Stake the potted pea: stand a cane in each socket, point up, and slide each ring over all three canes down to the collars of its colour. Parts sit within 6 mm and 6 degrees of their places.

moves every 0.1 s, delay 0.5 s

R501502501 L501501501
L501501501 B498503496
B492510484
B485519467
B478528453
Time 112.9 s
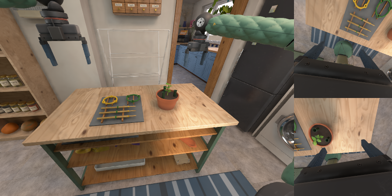C532 R575541417500600500596500527110e661511328 L427526354500600500596500527110e339493271

B471536441
B467542432
B467542431
B467542431
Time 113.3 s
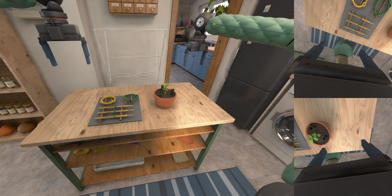C532 R574542416500600500596500527110e657511331 L426525354500600500596500527110e336493270

B469538437
B474531446
B481522461
B490512479
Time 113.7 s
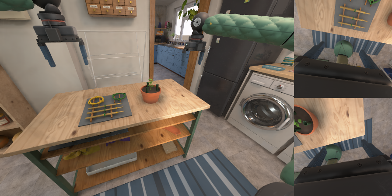C532 R571541418500600500596500527110e653509339 L423526355500600500596500527110e334495270

hold
hold
hold
hold
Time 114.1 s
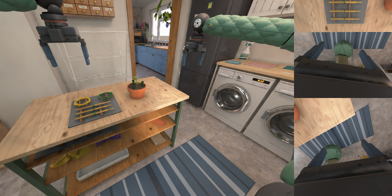C532 R572541419500600501596500527110e654510337 L424525356500600500596500527110e335494274

hold
hold
hold
hold
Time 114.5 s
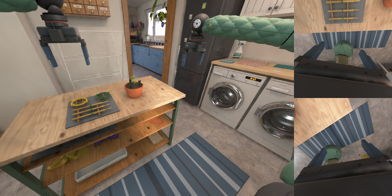C532 R572542419500600500596500527110e655510332 L424526357500600500596500527110e335494273

hold
hold
R491504499499502500460
R481508496497504501460
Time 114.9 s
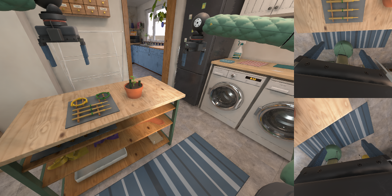C532 R572541418500600500596500527110e655510332 L424526356500600500596500527110e335494273

R468513494494507502460
R459516492492510503460e491493506
R452519491490511504460e487491509
R449520489490512504475e486493511
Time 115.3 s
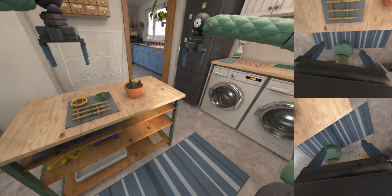C532 R572542418500600500596500526110e655510332 L424526356500600500596500527110e335494273

R447521489490513505500e485495512
R447521489490513505500e485496512 L499502501
R448520489490512504500e485497512
R448520489490512504500e485498512
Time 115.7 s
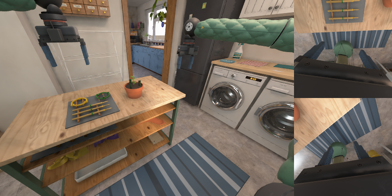C532 R558547415496600491599505515055e650508337 L424526356500600500596500527110e335494273

R449520489490512505500e485499511
R448520489490513505500e485499511
R447520490490513505500e483500512
R448519490490512505500e483501512
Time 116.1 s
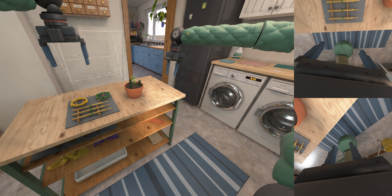C532 R536555410487597478599512495040e640505345 L424526356500600500596500527110e335494273

R448520490490512504500e483502512
R448520491490512504500e483503512
R448520491490513505500e483505512
R447521491490513505500e483504511
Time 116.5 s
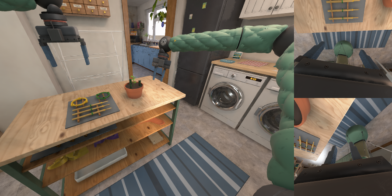C532 R515563404477592467596515475040e630506353 L424526356500600500596500527110e335494273

R448520491491513505500e481504511
R448519491491513505500e481506511
R448519491490513505500e480508512
R447520491490513505500e478508512
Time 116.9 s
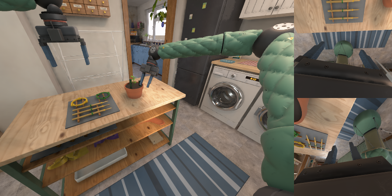C532 R493571400465585459589515456040e619508361 L424526356500600500596500527110e335494273

R448521492490513505500e478510512
R449520492490512504500e478511511
R449519492491512504500e477509510
R451520492492512504500e478509509
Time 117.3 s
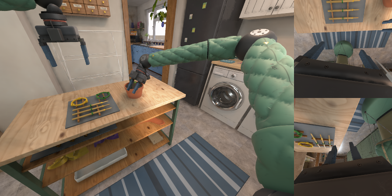C532 R471579395452576456578513438040e608512368 L424526356500600500596500527110e335494273

R456519492493510504500e479509508
R461519492494508504500e480509507
R466519491496506503500e480507506
R472518491497504502500e483503504
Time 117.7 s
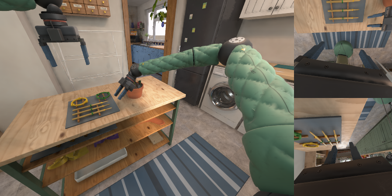C532 R449587390440566455565506424040e596518375 L424526356500600500596500527110e335494273

R479515491e487499502
R487513494e492498501
R493508497e497497500
R497504500
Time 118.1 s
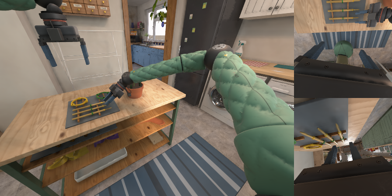C532 R431594386431559457554501416040e584525380 L424526356500600500596500527110e336494273

hold
R500502501
hold
hold
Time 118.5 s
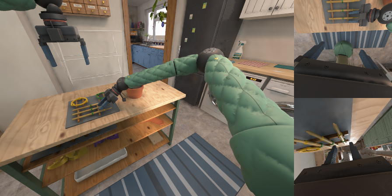C532 R423600382430557457552500414040e576529382 L424526356500600500596500527110e336494273

hold
hold
R501502502
R501503502
R501503502
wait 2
R495506498
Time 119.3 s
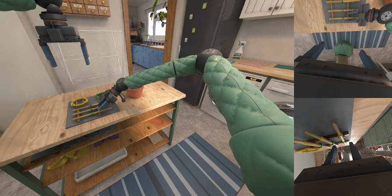C532 R422601382430557458552500414040e576530382 L424526356500600500596500527110e336494273

R488511494
R483515490
R481517489
R482516490
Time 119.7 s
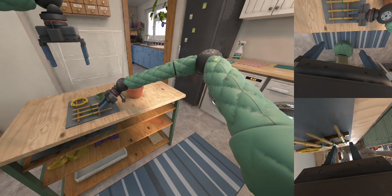C532 R422601382430557458552500414040e576530382 L424526356500600500596500527110e336494273

R486512493
R493508496
hold
hold
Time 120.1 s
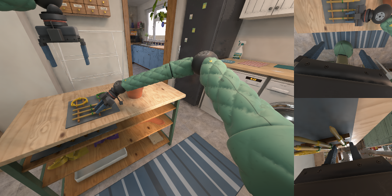C532 R417605379430557458552500414040e571532383 L424526356500600500596500527110e336494273

R500501502500501500460
hold
R500502501500500500500
hold
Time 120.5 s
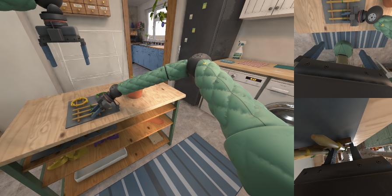C532 R412609375430557458552500414040e566535384 L424526356500600500596500527110e336494273

hold
hold
hold
hold
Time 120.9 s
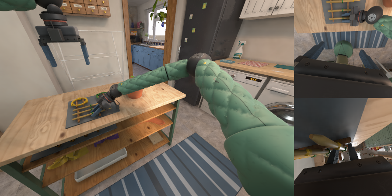C532 R412609376429557458551500414021e566535384 L424526356500600500596500527110e336494273

R500494501501500499500e499480496
R501485502502499498500e499467493
R502471503504498496500
R504462506506497494500
R509458513510496492500
R514459520512495490500e496435477
R518465526512494489500e495439475
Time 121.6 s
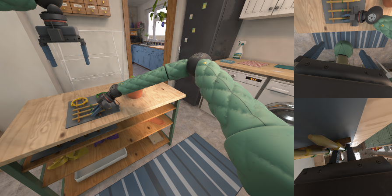C532 R412608376430558458551500414020e565533384 L424526356500600500596500527110e336494273

R520472530513494488500
R522480533513495488500
R522482534514494488500
R523484535514494489500
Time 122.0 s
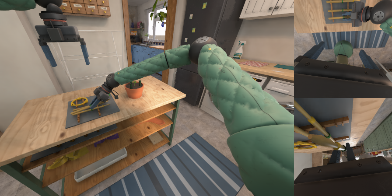C532 R414593378436567462555504416020e564515379 L424526356500600500596500527110e336494273

R524483536514494488500e494463478
R523484535513495488500e495469481
R522483535513494488500e500478486
R523483536513494489500e501481487
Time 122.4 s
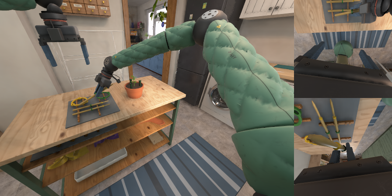C532 R422580390452583471562510423020e560496371 L424526356500600500596500527110e336494273

R524483537514494488500e503483489
R523483536514495488500e504486491
R523482537514495488500e506490493
R522482535513494489500e506491493
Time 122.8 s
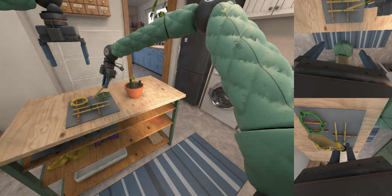C532 R432572404469594486571513431020e557485365 L424526356500600500596500527110e336494273

R523481537514494488500e504487491
R523481536514494488500e505489493
R523480536514495488500e505490493
R523481537514495488500e503486490
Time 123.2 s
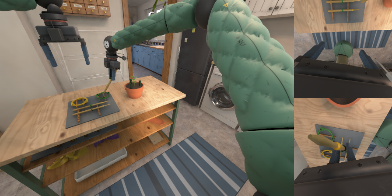C532 R441564419485599503579514440020e556483364 L425526356500600500596500527110e336494273

R522480537514494489500e504487491
R522481536513494489500e508492494
R522486535513494489500e507493495
R519497531511495490500e509496498
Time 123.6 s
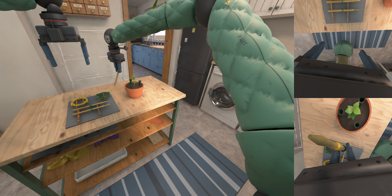C532 R451555434501598522585511449020e556482363 L424526356500600500596500527110e336494273

R514509523509496492500e511503502
R508516514505498496500e511503502
R503516506e508499499
R501511502e506494497
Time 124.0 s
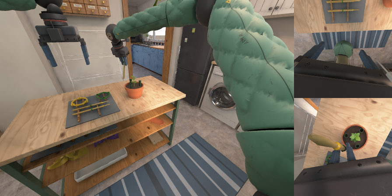C532 R460546449514590541591506458020e557481363 L424526356500600500596500527110e336494273

R500507501e506493496
R500503501500500500500e506492495
hold
hold
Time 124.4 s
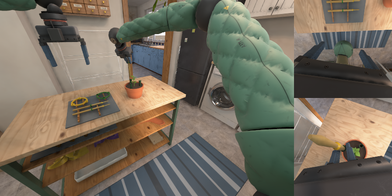C532 R466547458521582553593500464020e558485365 L424526356500600500596500527110e336494273

hold
R501508501
R501514500500501500500
R501518501
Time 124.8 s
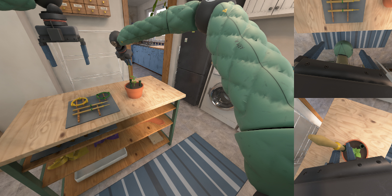C532 R466550458521582554593500464020e558486366 L424526356500600500596500527110e336494273

R500519501
R500523501
R500525501e510506503
R501524502e514512507
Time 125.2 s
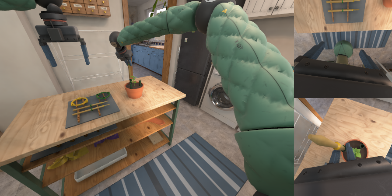C532 R466552458521582554593500464020e558486366 L424526356500600500596500527110e336494273

R501519502500500500513e513507504
R501511501
R500504501
R500502501
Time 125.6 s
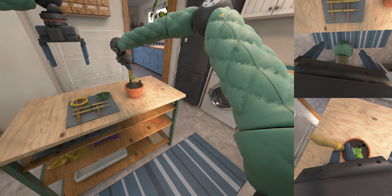C532 R466560458521582554593500463020e558489368 L424526356500600500596500527110e336494273

hold
hold
hold
hold
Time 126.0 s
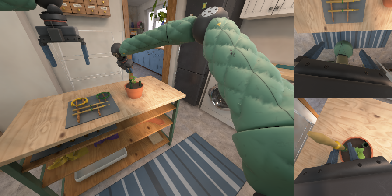C532 R466566458521582554593500463033e560495371 L424526356500600500596500527110e336494272

hold
hold
hold
hold
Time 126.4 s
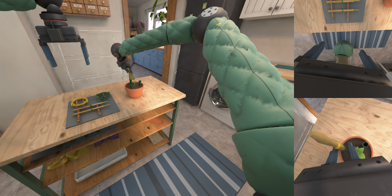C532 R466566458521582554593500463033e560495371 L424526356500600500596500527110e336494273

hold
R499496497
R496488491500500501500
R492480483498501502500
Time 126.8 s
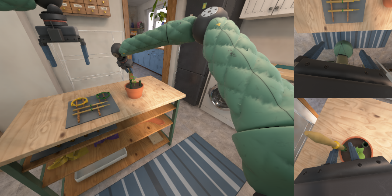C532 R466566458521582554593500463033e560495371 L424526356500600500596500527110e336494273

R488478475495502504500
R485489473491503508500
R484504474488505510507
R484515477486506512500
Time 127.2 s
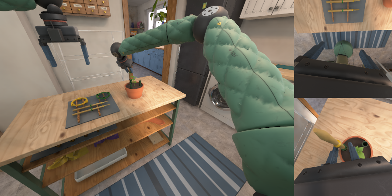C532 R465564456521582554593500463033e560495371 L424526356500600500596500527110e336494272

R485520480485506512500
R486520481485505512500e513509504
R486520480486506512500e513510504
R485518480486506512500e514511504
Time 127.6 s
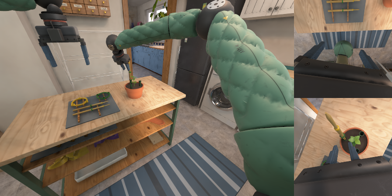C532 R460557446516588546591504459033e561491369 L424526356500600500596500527110e336494273

R485520481486506512500
R485519481486506513500
R486521481485505513500
R486519482486505512500
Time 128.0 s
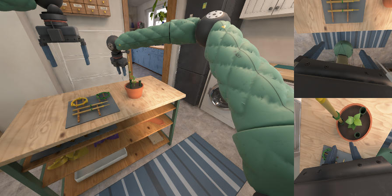C532 R454564436503597525586510450040e563498372 L424526356500600500596500527110e336494273

R485518481486506512500
R485517481486506512500
R485518481486506512500
R484518481485506513500e516520504
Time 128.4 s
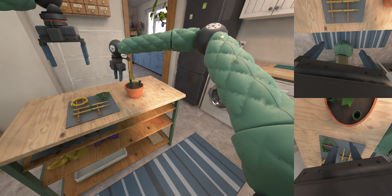C532 R447571427487599506579514440040e567506376 L424526356500600500596500527110e336494273

R485517482485505513500
R485516482486505512500
R485517482486506512500
R484517481486506512500
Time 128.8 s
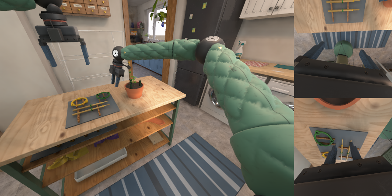C532 R441578419470595488571513431040e571517380 L424526356500600500596500527110e336494273

R483519481486506512500
R480520480486505512500
R479521479487505512500
R478522481489504510500e504525501
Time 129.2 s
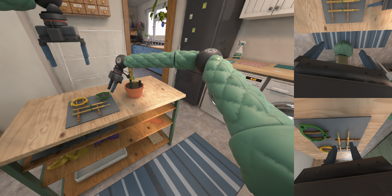C532 R434585410453584472563510423040e575530382 L424526356500600500596500527110e336494273

R478520483492503507500e498517501
R481518486495502504500
R487513492
R492508497
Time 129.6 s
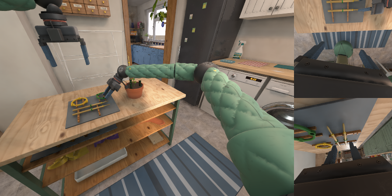C532 R426592401437567461555504417040e578545384 L424526356500600500596500527110e336494273

R497504500
hold
hold
hold
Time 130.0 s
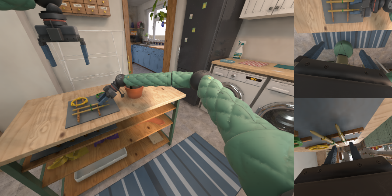C532 R417599394430557458552500414040e576556385 L424526355500600500596500527110e336494272

R494506497
R488511493
R482516489
R480517489
R482516490
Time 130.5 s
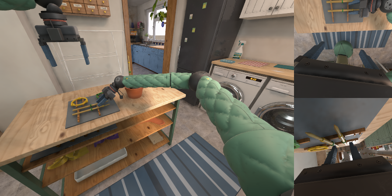C532 R416601393430557458552500414040e574558386 L424526356500600500596500527110e336494273

R486513492
R493508496
R498503499
hold
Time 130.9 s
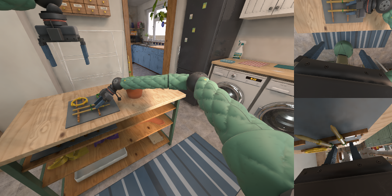C532 R411604390430557458552500414040e570559386 L424526356500600500596500527110e336494273

R500501501500500500460
hold
hold
hold
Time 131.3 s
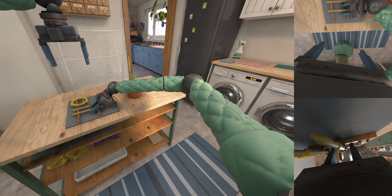C532 R406609386430557458552500414040e565562386 L424526356500600500596500527110e336494273

hold
hold
R501493501501500499500
R501484502502500498500
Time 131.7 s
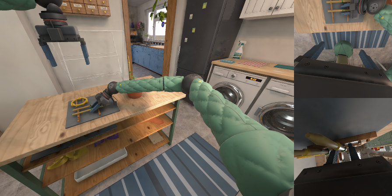C532 R405609386430557458552500414021e565562386 L424526356500600500596500527110e336494273

R503470503503500495500e500455499
R506461505505499492500e499443497
R512454510508499489500e498432494
R518458514509499486500e500430490
R523463519510499485500
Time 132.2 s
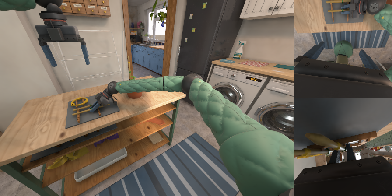C532 R405608386430558458551500414020e565560386 L424526356500600500596500527110e336494273

R525468521511498484500
R527475522511498483500
R528477523511499484500
R529477524511499484500e499451483
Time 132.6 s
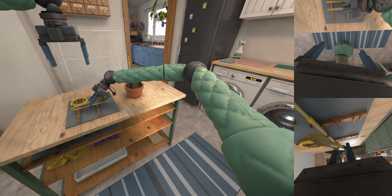C532 R408592388437568462552501415020e564542385 L424526355500600500596500527110e336494272

R529479523511498484500e497452482
R529477523511498483500
R529478523511499483500
R529478524511499484500
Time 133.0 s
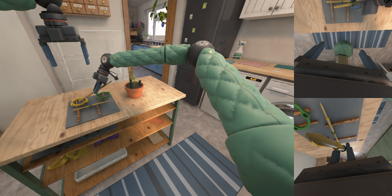C532 R418578395455585473554502416020e562520381 L424526356500600500596500527110e336494273

R529477524511498484500
R529477523511498484500e495463479
R529477524511499484500e494464478
R528476523511499484500e495467479
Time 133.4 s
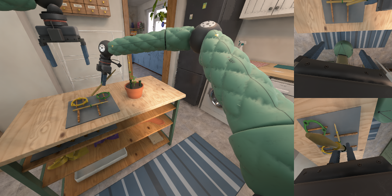C532 R430568405477596487557503418020e560503375 L424526356500600500596500527110e336494273

R529476524511498483500e495469480
R530476525510498484500e496471480
R531476526511498484500
R534476528511499484500
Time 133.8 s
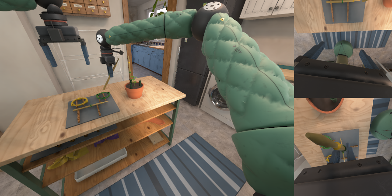C532 R442557415500600503559503419020e557491369 L424526356500600500596500527110e336494273

R537476531510499484500
R540480533508499487500e510480485
R542488535507499491500e516484489
R541499534504499495500e523492494
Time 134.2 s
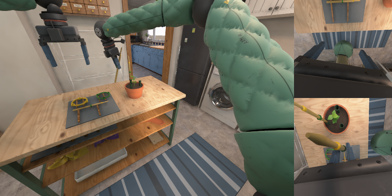C532 R455546424523596519561501421020e553481362 L424526356500600500596500527110e336494273

R537510530e526501500
R527521523e529512508
R517527515e525514510
R508529509e517508506
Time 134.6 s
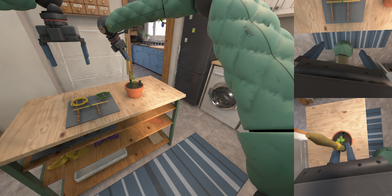C532 R470535436542585533562500422020e553475358 L425526356500600500596500527110e336494273

R503526504
R500522501
R501517501
R501512502
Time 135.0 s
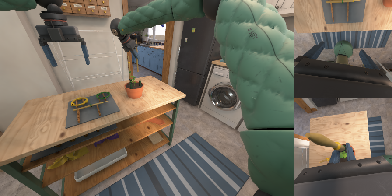C532 R485537448545582536563500422020e561478361 L424526356500600500596500527110e336494273

R501508502
hold
hold
hold
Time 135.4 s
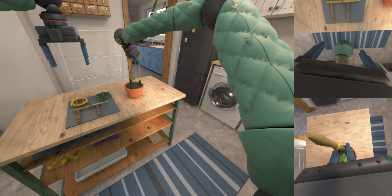C532 R487548450545581536563500422020e564484364 L424526356500600500596500527110e336494272

R500508501
R500514501
R501518502
R501519502
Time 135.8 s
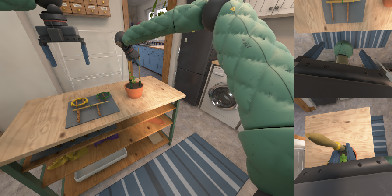C532 R487551450545582536563500422020e564485365 L424526356500600500596500527110e336494273

R500523501e511506503
R500525501e514513506
R501525502e513511505
R501519502500500500513
R500511501
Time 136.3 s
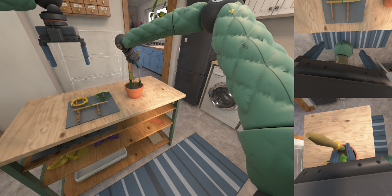C532 R487555450545582536563500422020e564487366 L424526356500600500596500527110e336494273

R500505501
hold
hold
hold
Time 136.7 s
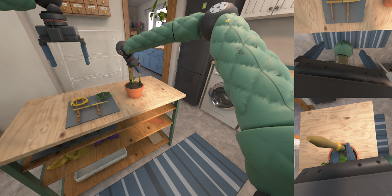C532 R487564450545582536563500422020e566494370 L424526356500600500596500527110e336494273

hold
hold
hold
hold
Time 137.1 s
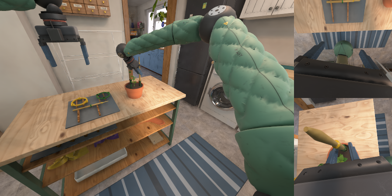C532 R487566450545581536563500422033e566495370 L424526355500600500596500527110e336494273

hold
hold
hold
hold
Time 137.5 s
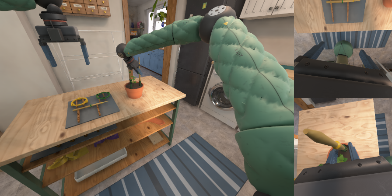C532 R487566450545582536563500422033e566495370 L424526356500600500596500527110e336494273

R497495498
R491487494499500501500
R483478488499500502500
R475477483498501503507
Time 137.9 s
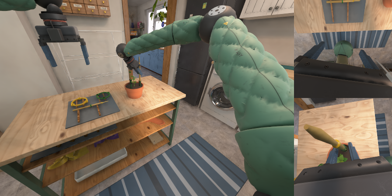C532 R487566450545581536563500422033e566495370 L424526356500600500596500527110e336494273

R465489478495501507500
R456504475491502512500e492498499
R454517475489502515500
R453523475489503516500
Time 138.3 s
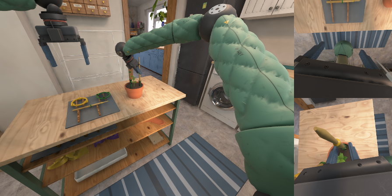C532 R485563448545582536563500422033e565493370 L424526356500600500596500527110e336494272

R455525475489503516500
R453525474489503516500e496515507
R452524474488502517500e496515507
R452523474488502517500
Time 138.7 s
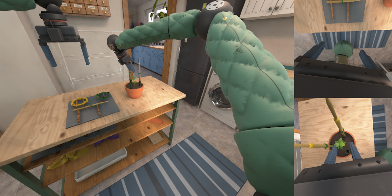C532 R471558439537588530562501421040e560492370 L424526356500600500596500527110e336494273

R452523474489503517500
R452523475489503516500
R453523475489503516500
R455524476489502516500e495522507
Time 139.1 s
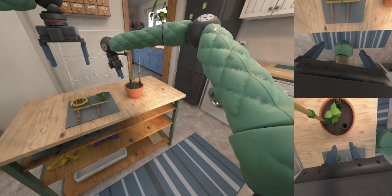C532 R451567427516598514558501419040e556501374 L424526356500600500596500527110e336494273

R459525477490502515500
R463525480492502512500 L501501501
R471528485494501509500
R476529488496501506500
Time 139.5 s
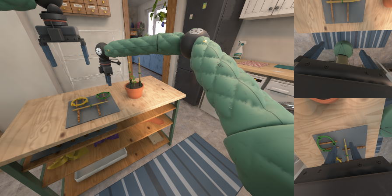C532 R430575416493600497555501416040e551512378 L425526356500600500596500527110e336494273

R485526493498501503500
R492519496
R497512499500500501500
R499506500
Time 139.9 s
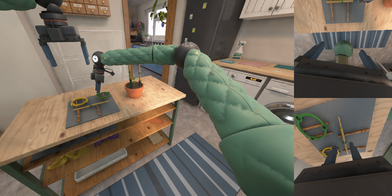C532 R413585405474595484552500415040e547524382 L425526356500600500596500527110e336494273

R500503501
hold
R500502502
hold
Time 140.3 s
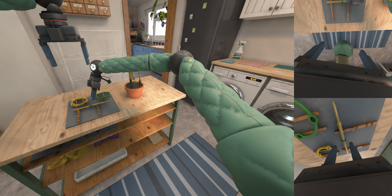C532 R406595401468593481551500414040e543532383 L425526355500600500596500527110e336494273

R500503501
R498509500
R495516498
R493523496e496499499
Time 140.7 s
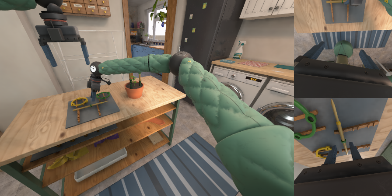C532 R405596401468593481551500414040e543533383 L425526356500600500596500527110e336494273

R491527495
R492524495
R494520496
R497512499
hold
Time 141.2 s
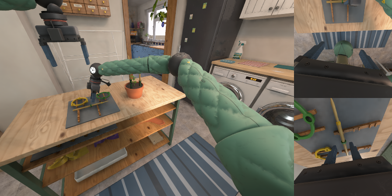C532 R404599400468593481551500414040e542535383 L425526356500600500596500527110e336494273

hold
R500501501499500500460
hold
hold
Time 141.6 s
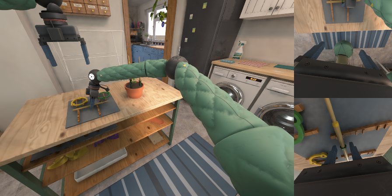C532 R401608398468593481551500414040e538538383 L425526356500600500596500527110e336494273

hold
R501502501
hold
hold
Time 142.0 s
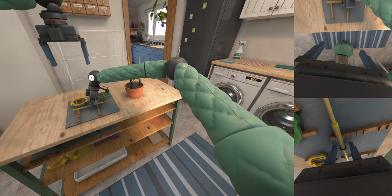C532 R400609397468593481551500414034e538539383 L425526355500600500596500527110e336494273

hold
R501494502501500499500
R501484502502500498500
R503470503504499495500
R507461505505499492500e496456490
R514456509507499489500e496448487
R521458512509499486500
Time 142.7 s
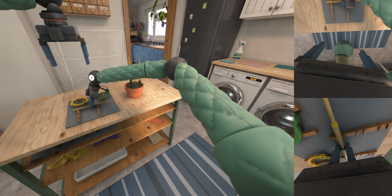C532 R400609397468593480551499414020e538539383 L425526356500600500596500527110e336494273

R526465515510499485500
R529472517511499484500
R531476518511499484500
R532479519511498484500
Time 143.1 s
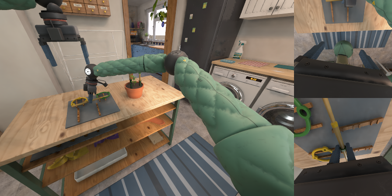C532 R402597398475596485552500415020e536529381 L425526355500600500596500527110e336494273

R532481519510498485500e500463484
R533481519510499484500
R533480519511499484500
R532481519511499484500
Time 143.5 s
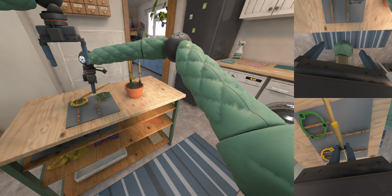C532 R412582404495600499553502416020e535512376 L425526356500600500596500527110e336494273

R532481518511499484500
R532480518510499484500
R532479519511498484500e501469481
R532479520511498484500e500469480
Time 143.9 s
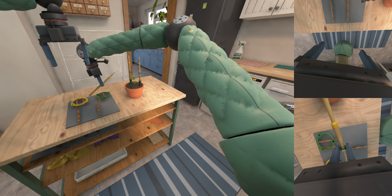C532 R426572411517597515556503417020e534500371 L425526356500600500596500527110e336494273

R532479519511499484500
R531479518510499484500
R531479518511499484500
R531479518511499485500
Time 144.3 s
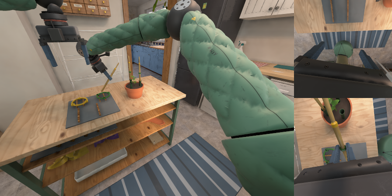C532 R439563419538587530558503418020e533491366 L425526356500600500596500527110e336494273

R532479518511499484500
R530483517510498485500
R525494515509498487500
R520506512507499490500e498488490
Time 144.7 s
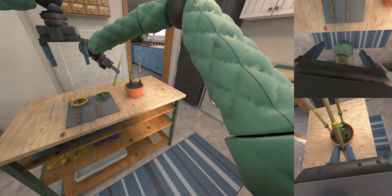C532 R452553426556570544560502420020e533482360 L425526356500600500596500527110e336494273

R511514507504500494500
R504515504
R501512502
R501508501
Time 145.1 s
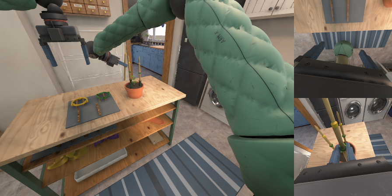C532 R465544434568548555562501422020e533476355 L425526356500600500596500527110e336494273

hold
hold
hold
R500502502
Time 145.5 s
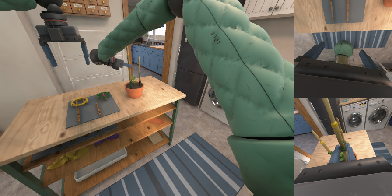C532 R471547437572537558563500422020e531476355 L425526356500600500596500527110e336494273

hold
hold
R501508502
R501514502
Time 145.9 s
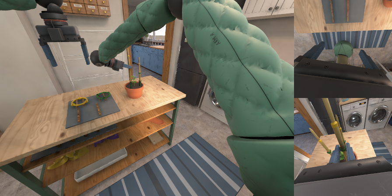C532 R471549436572538558563500422020e531477356 L425526356500600500596500527110e336494273

R501518502
R500519502
R500522502
R500525501
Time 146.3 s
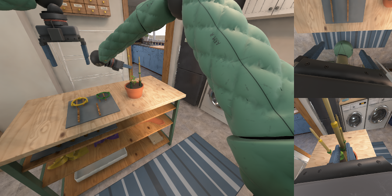C532 R471549436572538558563500422020e531477356 L425526356500600500596500527110e336494273

R501524501
R501519502500500499513
R501511502
R500505501499500500500
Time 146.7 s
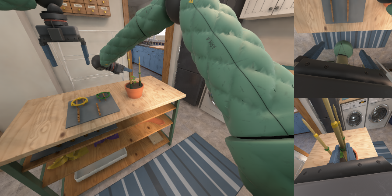C532 R471556437572538558563500422020e530479357 L425526356500600500596500527110e336494273

hold
hold
hold
hold
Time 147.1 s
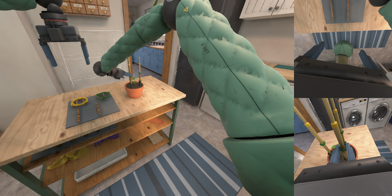C532 R471564437572537558563500422020e528484360 L425526356500600500596500527110e336494273

hold
hold
hold
hold
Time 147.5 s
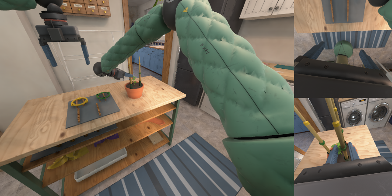C532 R471564437572537558563499422033e528484360 L425526356500600500596500527110e336494273

hold
hold
hold
hold
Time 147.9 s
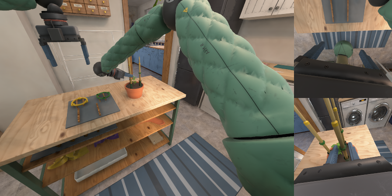C532 R471564437572537558563499422033e528484360 L425526356500600500596500527110e336494273

hold
hold
hold
hold
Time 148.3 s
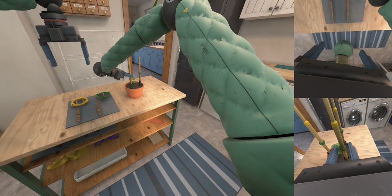C532 R471564437572537558563499422033e528484360 L425526356500600500596500527110e336494273

hold
R495499497
R487496492
R476493486499500502500
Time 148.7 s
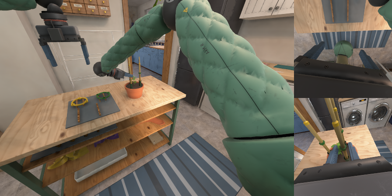C532 R471564437572537558563499422033e528484360 L425526356500600500596500527110e336494273

R468493484498500504500
R464499490495501508500e487496493
R463508500491502512495e490505501
R465515508489502515500
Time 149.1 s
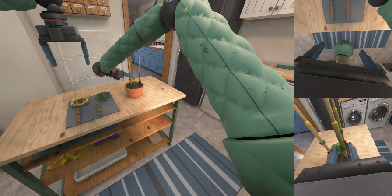C532 R469564435572537558563499422033e528484360 L425526356500600500596500527110e336494273

R469518512489502516500
R471519514490502516500
R471518513490502515500
R469518512489501516500
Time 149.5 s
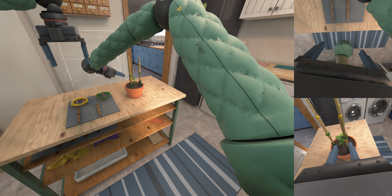C532 R456562430569546555562501422033e522484359 L425526356500600500596500527110e336494273

R469518512489501516500
R470518513490502516500
R471517513490502515500
R470517513490502516500
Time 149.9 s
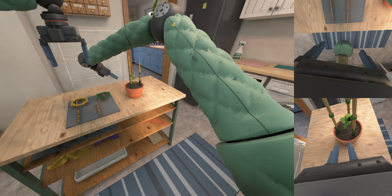C532 R442568434558569544559502419028e519494363 L425526356500600500596500527110e337494273

R469517513490502516500
R468518512490501516500
R469519512490501515500
R470522512490502515500
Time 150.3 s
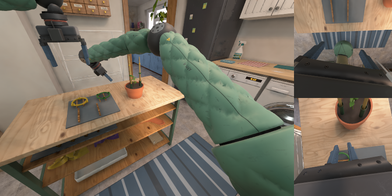C532 R429575438542586530556502417028e516506369 L425526356500600500596500527110e337494273

R470526512490502515500
R475530510492501512500
R482531508494501509500
R490527505
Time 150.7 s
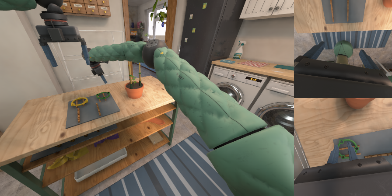C532 R415582443521596515554501416028e510520371 L425526356500600500596500527110e337494273

R497519504
R499512502500500501500
R500507502
hold
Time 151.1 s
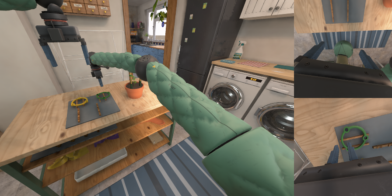C532 R404592446503600501552500414028e502535371 L425526355500600500596500527110e337494273

R500502502
hold
hold
hold
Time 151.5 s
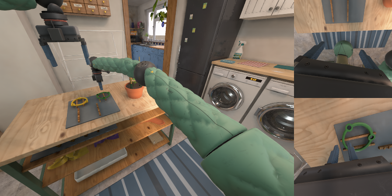C532 R403599447500600499551500414028e500541371 L425526355500600500596500527110e337494273

hold
hold
R499502503
hold
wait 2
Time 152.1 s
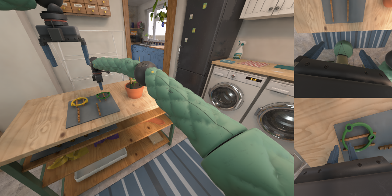C532 R403599447500600500551500414028e500541372 L425526355500600500596500527110e337494273

R500507502
R500513502
R500519501
R500522501
R500521501501500500500
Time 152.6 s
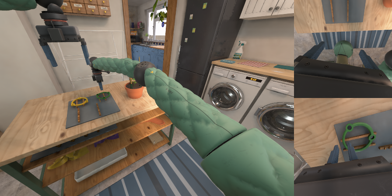C532 R402599447500600500551500414028e500542371 L425526355500600500596500527110e337494273

R500517502e508494504
R500509502e505490503
hold
hold
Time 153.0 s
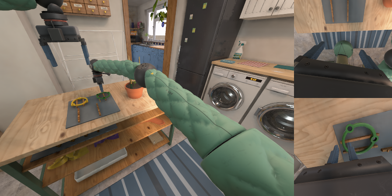C532 R403605447500600500551500414028e500544372 L425526355500600500596500527110e337494273

R500505502500500500473
hold
hold
hold
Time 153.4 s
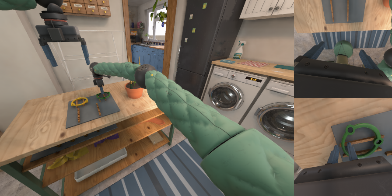C532 R402609447500600500551500414027e501545372 L425526355500600500596500527110e337494273

hold
hold
hold
hold
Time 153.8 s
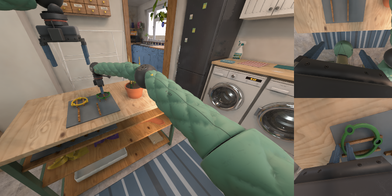C532 R403609447500600500551500414010e500545372 L425526356500600500596500527110e337494273

R499497502
R500488502500502500500
R501471503500504500500
R503459503499506500500
R507451503499508500500
R511451503500510500500
R516450505500512500500
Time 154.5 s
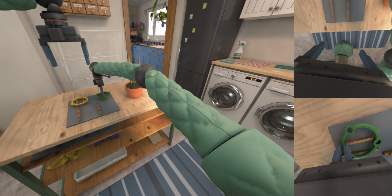C532 R402608447500600501551500414010e501545372 L425526356500600500596500527110e337494273

R519453505499514500500
R521455505499515500500
R523453506500515500500
R524454505500515500500e525460498
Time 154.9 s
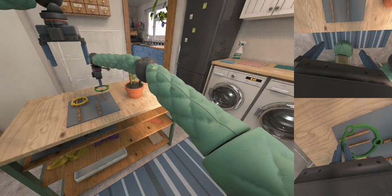C532 R405590447500600500542500409010e502537372 L425526355500600500596500527110e337494273

R524454506500515500500
R524453506500515500500
R525455506499514500500
R528458507499514499500
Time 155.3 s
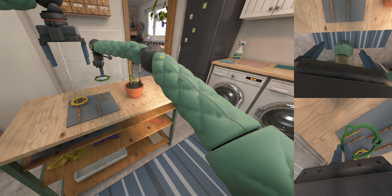C532 R413569448500600500522500403010e508525372 L425526355500600500596500527110e337494273

R531458507500514499500
R534463507500512500500
R540466509500510500500
R544474509499508500500
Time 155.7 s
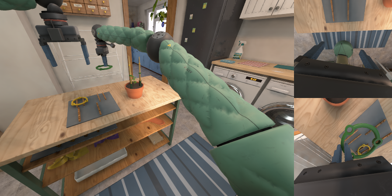C532 R423548450500600501501501400010e515513371 L425526355500600500596500527110e336494273

R547480510499507500500e547475497
R549489510e551478498
R552494511500502500500e555481498
R553500511e556485498
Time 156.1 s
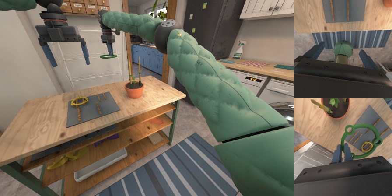C532 R437531452500600500481500402010e523504370 L425526355500600500596500527110e337494273

R550502510
R537510507
R524517506
R511519504
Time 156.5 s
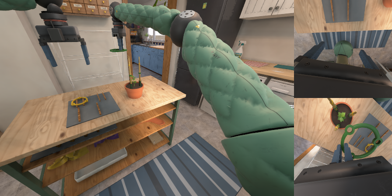C532 R456523455500600500474500403010e538498370 L425526355500600500596500527110e336494273

R503515503
R501510502
hold
hold
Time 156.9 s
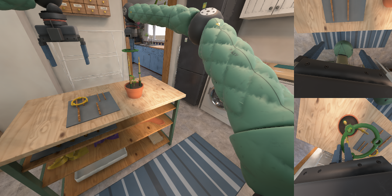C532 R475525458500600500473500404010e555496371 L424526355500600500596500527110e335494272

R500502502
hold
hold
R501506502
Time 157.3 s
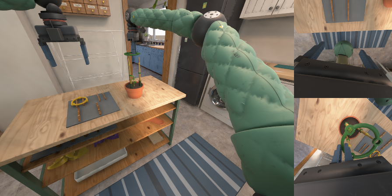C532 R476530459501600500473500404010e560498372 L424526355500600500596500527110e336494272

R501510502
R502512502
R501512502
R501515502
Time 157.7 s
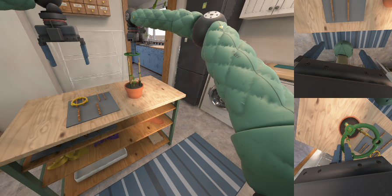C532 R476530459500600500473500404010e560498372 L424526355500600500596500527110e336494272

R501518502
R501521502
R500523502
R500523502500500500500
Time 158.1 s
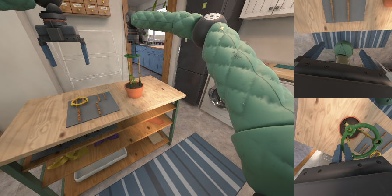C532 R477533459500600500473500404010e561499373 L424526355500600500596500527110e336494272

R501521502e514496497
R501524501
R500529501
R500531502
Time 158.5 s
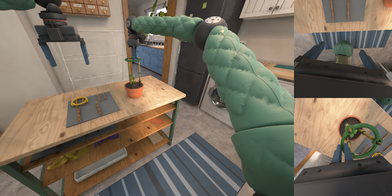C532 R477540459500600500473500404010e563502374 L424526355500600500596500527110e336494272

R500531502500499500500
R501528502
R500520501
R500511501
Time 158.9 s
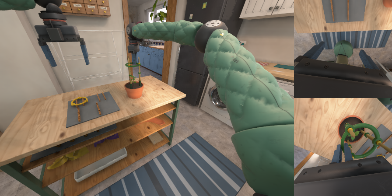C532 R477550459501600500473501404010e565504375 L424526355500600500596500527110e336494272

R500505501
hold
hold
hold
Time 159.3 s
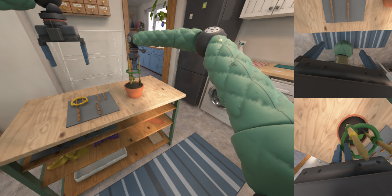C532 R476561459501600501474501403010e568509377 L424526355500600500596500527110e336494272

R501502502500500500514
hold
hold
hold
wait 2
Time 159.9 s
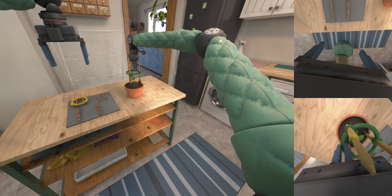C532 R476563459501600501474501403010e568510377 L424526355500600500596500527110e336494272

R500494502 L498504504500497500460
R501486505 L496508507500494500460
R505483517 L492514511500489500460
R510486531 L488518514500485500460
R513492541e484498500 L485521517500482500463e496500493
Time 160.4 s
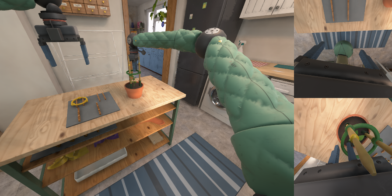C532 R476563459501600501474501403024e568510377 L424526355500600500596500527110e336494272

R516496543 L485522518500482500500
R525496532 L486522517500482500500
R537496518 L487522516500481500500
R543497497 L487521516500481500500
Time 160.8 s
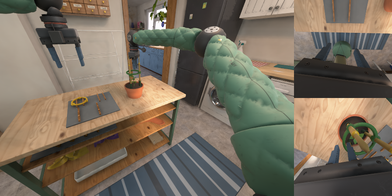C532 R477557461501600501474501403024e566509377 L422528358500600500594500535065e335495273

R542499477 L487520516500482501500e497500495
R541499465 L485522517500481501500e498499496
R538500461 L485522517500481500500e498500496
R536502460 L484523518500481500500
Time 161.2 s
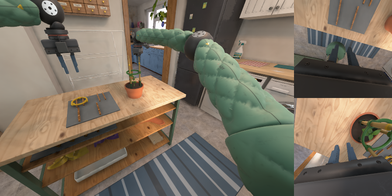C532 R484554476501600500474500403024e558513378 L416537364500600500581500559028e334497273

R536503460e565486473 L484523518500481500500
R537502460e563488471 L484523518500481500500
R536500460e560492470 L485522517500482500500
R537500459e560495468 L485522517500482500500
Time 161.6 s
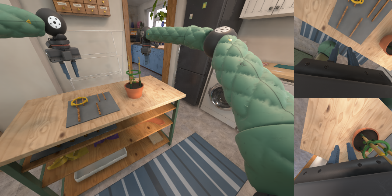C532 R502553469501600501474501403024e580509375 L409546370500600500561500579028e333499274

R536501459e557498467 L484522517500481500500
R536502459e555501466 L484522517500481500500
R535501460e553504466 L484523517500482501500
R535501461e551506465 L484522517500481501500
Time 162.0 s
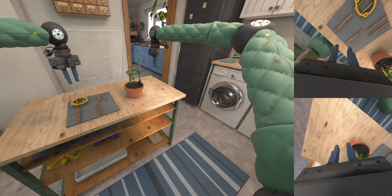C532 R517552452501600501474502403024e605505366 L402555377500600500537500593028e333502276

R532501463e546507466 L484522517500481500500
R524501472e536507472 L484523517501481500500
R515501482e525505479 L483524517501481500500
R507502492 L483524517500482500500
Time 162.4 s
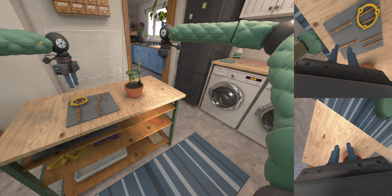C532 R533552434501600502474502403024e626505355 L396563384500600499510500599028e333504279

R501502498 L483526517500482500500
L483530517500481500500
L484533516500482500500
L488534513500486500500e498504500
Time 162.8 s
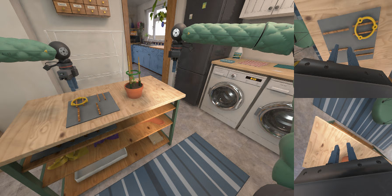C532 R546552419500600501474502403024e643509345 L389572391500600500482500598028e333507283

L491533509500490500500e498503499
L495529505500494500500
L497522502
L498512502
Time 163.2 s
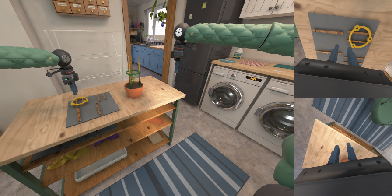C532 R549552417501600501474501403024e645509343 L382583398500600500456500590028e334511287

L498507501
hold
hold
hold
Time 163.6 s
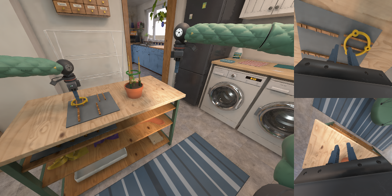C532 R549552417501600501474501403024e645509343 L379596401500600499442501581028e335515291

hold
hold
R498501500 L499504502
hold
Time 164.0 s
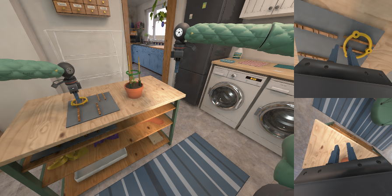C532 R549552417501600501474501403024e645509343 L379599401500600499442500581028e335517291

hold
L498502501
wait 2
L498506502
L498511504501499500500
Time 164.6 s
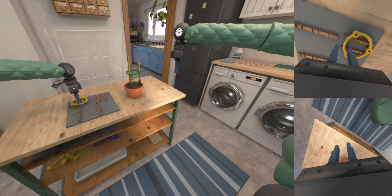C532 R548552417501600501474501403024e645509343 L379599402500600499442500581028e335517291

L498518505
L498522504500499500500
L498521502
L498518501
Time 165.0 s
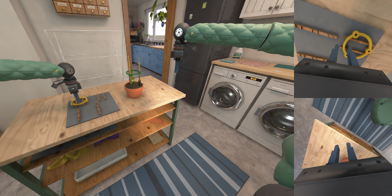C532 R549552417501600501474501403024e645509343 L378599402500600500442500581028e335517291

L499511500e497495493
hold
hold
L499502501500500500472
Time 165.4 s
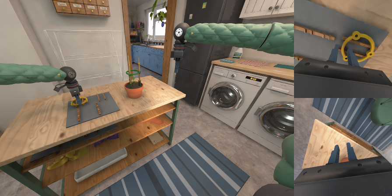C532 R549552417501600501474501403024e645509343 L378606403500600500441500581028e335520293

hold
hold
hold
hold
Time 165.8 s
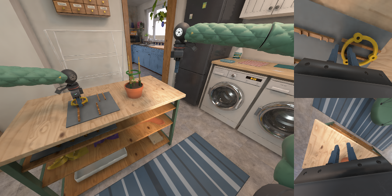C532 R549551417501600501474501403024e645509342 L378609403500600500441500581028e335521293

hold
L499493501
L499483502
L501469502500499500500
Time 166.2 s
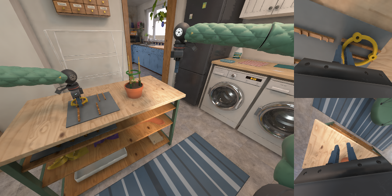C532 R549552417501600501474501403024e645509343 L378609403500600500441500581010e335521294

L505458503e501475487
L512452505500498500500e505471491
L520452508e510471496
L528455511500498500500e514472501
L533460513e517473504
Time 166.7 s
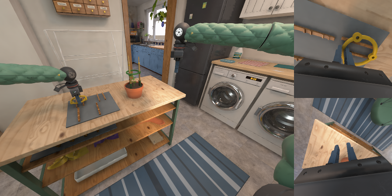C532 R549552417501600501474501403024e645509342 L378604403500600500441500581010e335519293

L536462514500498500500e519473506
L537463513500498500500e521474507
L538461513500498500500e522474507
L536463513500498500500e522476507
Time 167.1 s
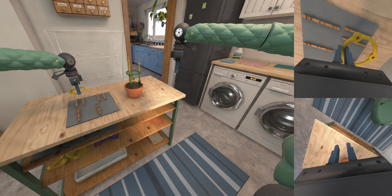C532 R549552417501600501474501403024e645509343 L385584405500600500439500579010e338511293

L537462514500498499500e525475508
L536464514500498500500e526475507
L537463514500498500500e528476508
L538463514500498500500e529476508
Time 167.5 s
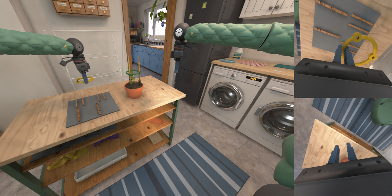C532 R548552417501600501474501403024e645509342 L400566410499600500436499577010e348502299

L538465514500498500500e531477508
L539468514500498500500e532479508
L542470516500498499500e536481510
L544473517e538482511
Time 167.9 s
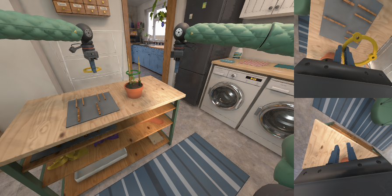C532 R548552417501600501474501403024e645509342 L416550416499600500434499575010e359494305

L546478517500499500500
L548483517
L549490518500499500500
L550495519
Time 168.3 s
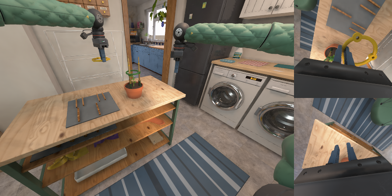C532 R548552416501600501474501403024e645509343 L433534422499600500432500573010e373488312

L551498519e546495513
L549501518e545495510
L540509514
L526517510
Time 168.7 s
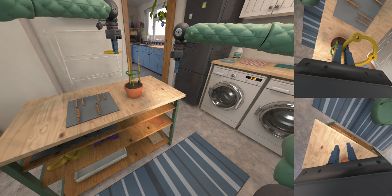C532 R548552416501600501474501403024e644509342 L453525429500600500431500572010e391485321

L510519506
L502516503
L499509501
L499505501
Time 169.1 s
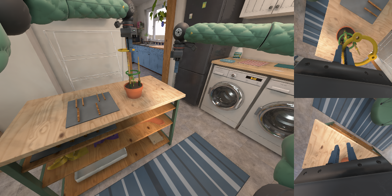C532 R548552416501600501474501403024e644509342 L475524436500600500431500572010e411487329

hold
hold
hold
hold
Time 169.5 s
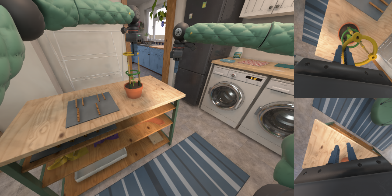C532 R547552416501600501474501403024e644509342 L479531437500600500431500572010e416490332

hold
hold
hold
L499501501
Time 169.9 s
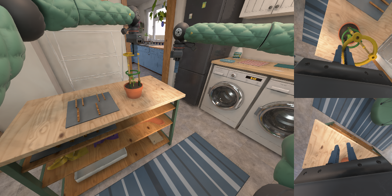C532 R548552416501600501474501403024e644509342 L480531438500600500431500572010e416490333

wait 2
L500505501
L501509502501500500500
L501512502
L499512502
L498514501
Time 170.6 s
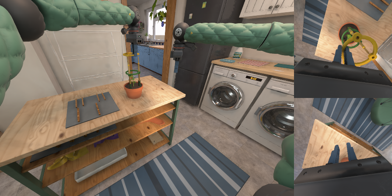C532 R548552416501600501474501403024e644509342 L480531437500600500431500572010e416490333

L498515501
L499518501
L499519501
L499518501
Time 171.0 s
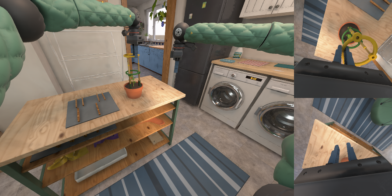C532 R548552416501600501474501403024e644509342 L480534438499600501430499572010e415491333

L499515501e497493495
L499510501e499491495
hold
L499502501
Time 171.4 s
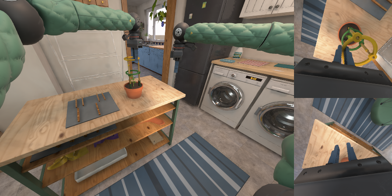C532 R548552416501600501474501403024e644509342 L480539438499600501431499572010e413493333

hold
hold
hold
L499502501500500500514
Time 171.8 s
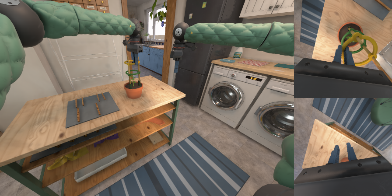C532 R548552416501600501474501403024e644509342 L480545437500600501430499572010e412494334

hold
hold
hold
hold
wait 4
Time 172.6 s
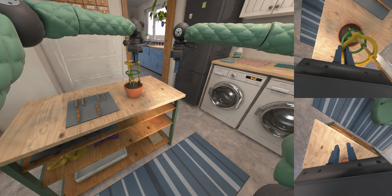C532 R548552416501600501474501403024e644509342 L480545437499600501430499572010e412494334

hold
L499492501
L501484498
L510481489
L521484478
L528486471
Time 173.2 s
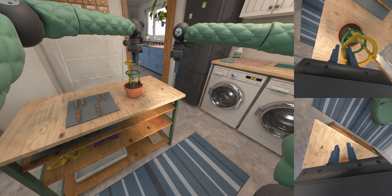C532 R548552416501600501474501403024e644509342 L480545437499600501430499572024e412494334

L530487468e505472483
L531485467e507471482
L529483470499500499540e508473483
L523485476499500499540
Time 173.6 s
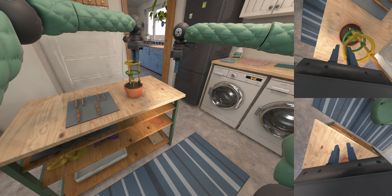C532 R548552416501600501474501403024e644509342 L482540435499600501430499572024e413491332

L515489484499500500540
L506497493500500500536
hold
L498501502
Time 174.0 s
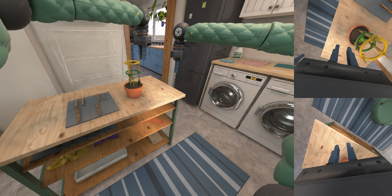C532 R548552416501600501474501403024e644509342 L495533422499600501431499572024e414483328

hold
hold
hold
hold
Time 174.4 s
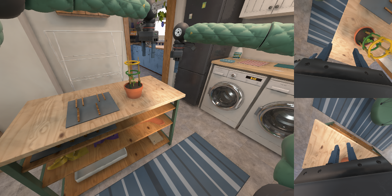C532 R547552417501600501474501403024e643509343 L503528414499600501431499572070e416478325

hold
hold
hold
hold
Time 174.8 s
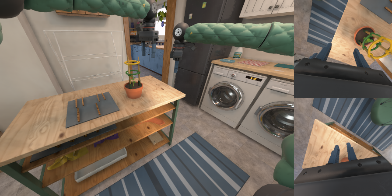C532 R548552416501600501474501403024e644509343 L503528414500600501430499572070e416478325

hold
hold
hold
hold
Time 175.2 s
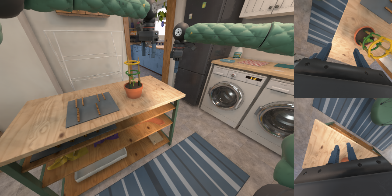C532 R547552416501600501474501403024e644509343 L503528414500600501431499572070e416478325

hold
hold
hold
hold
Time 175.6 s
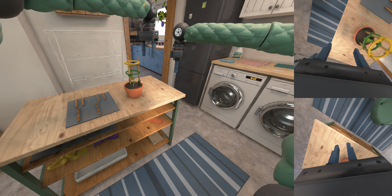C532 R548552416501600501474501403024e644509343 L503528414500600501430499572070e416478325

done
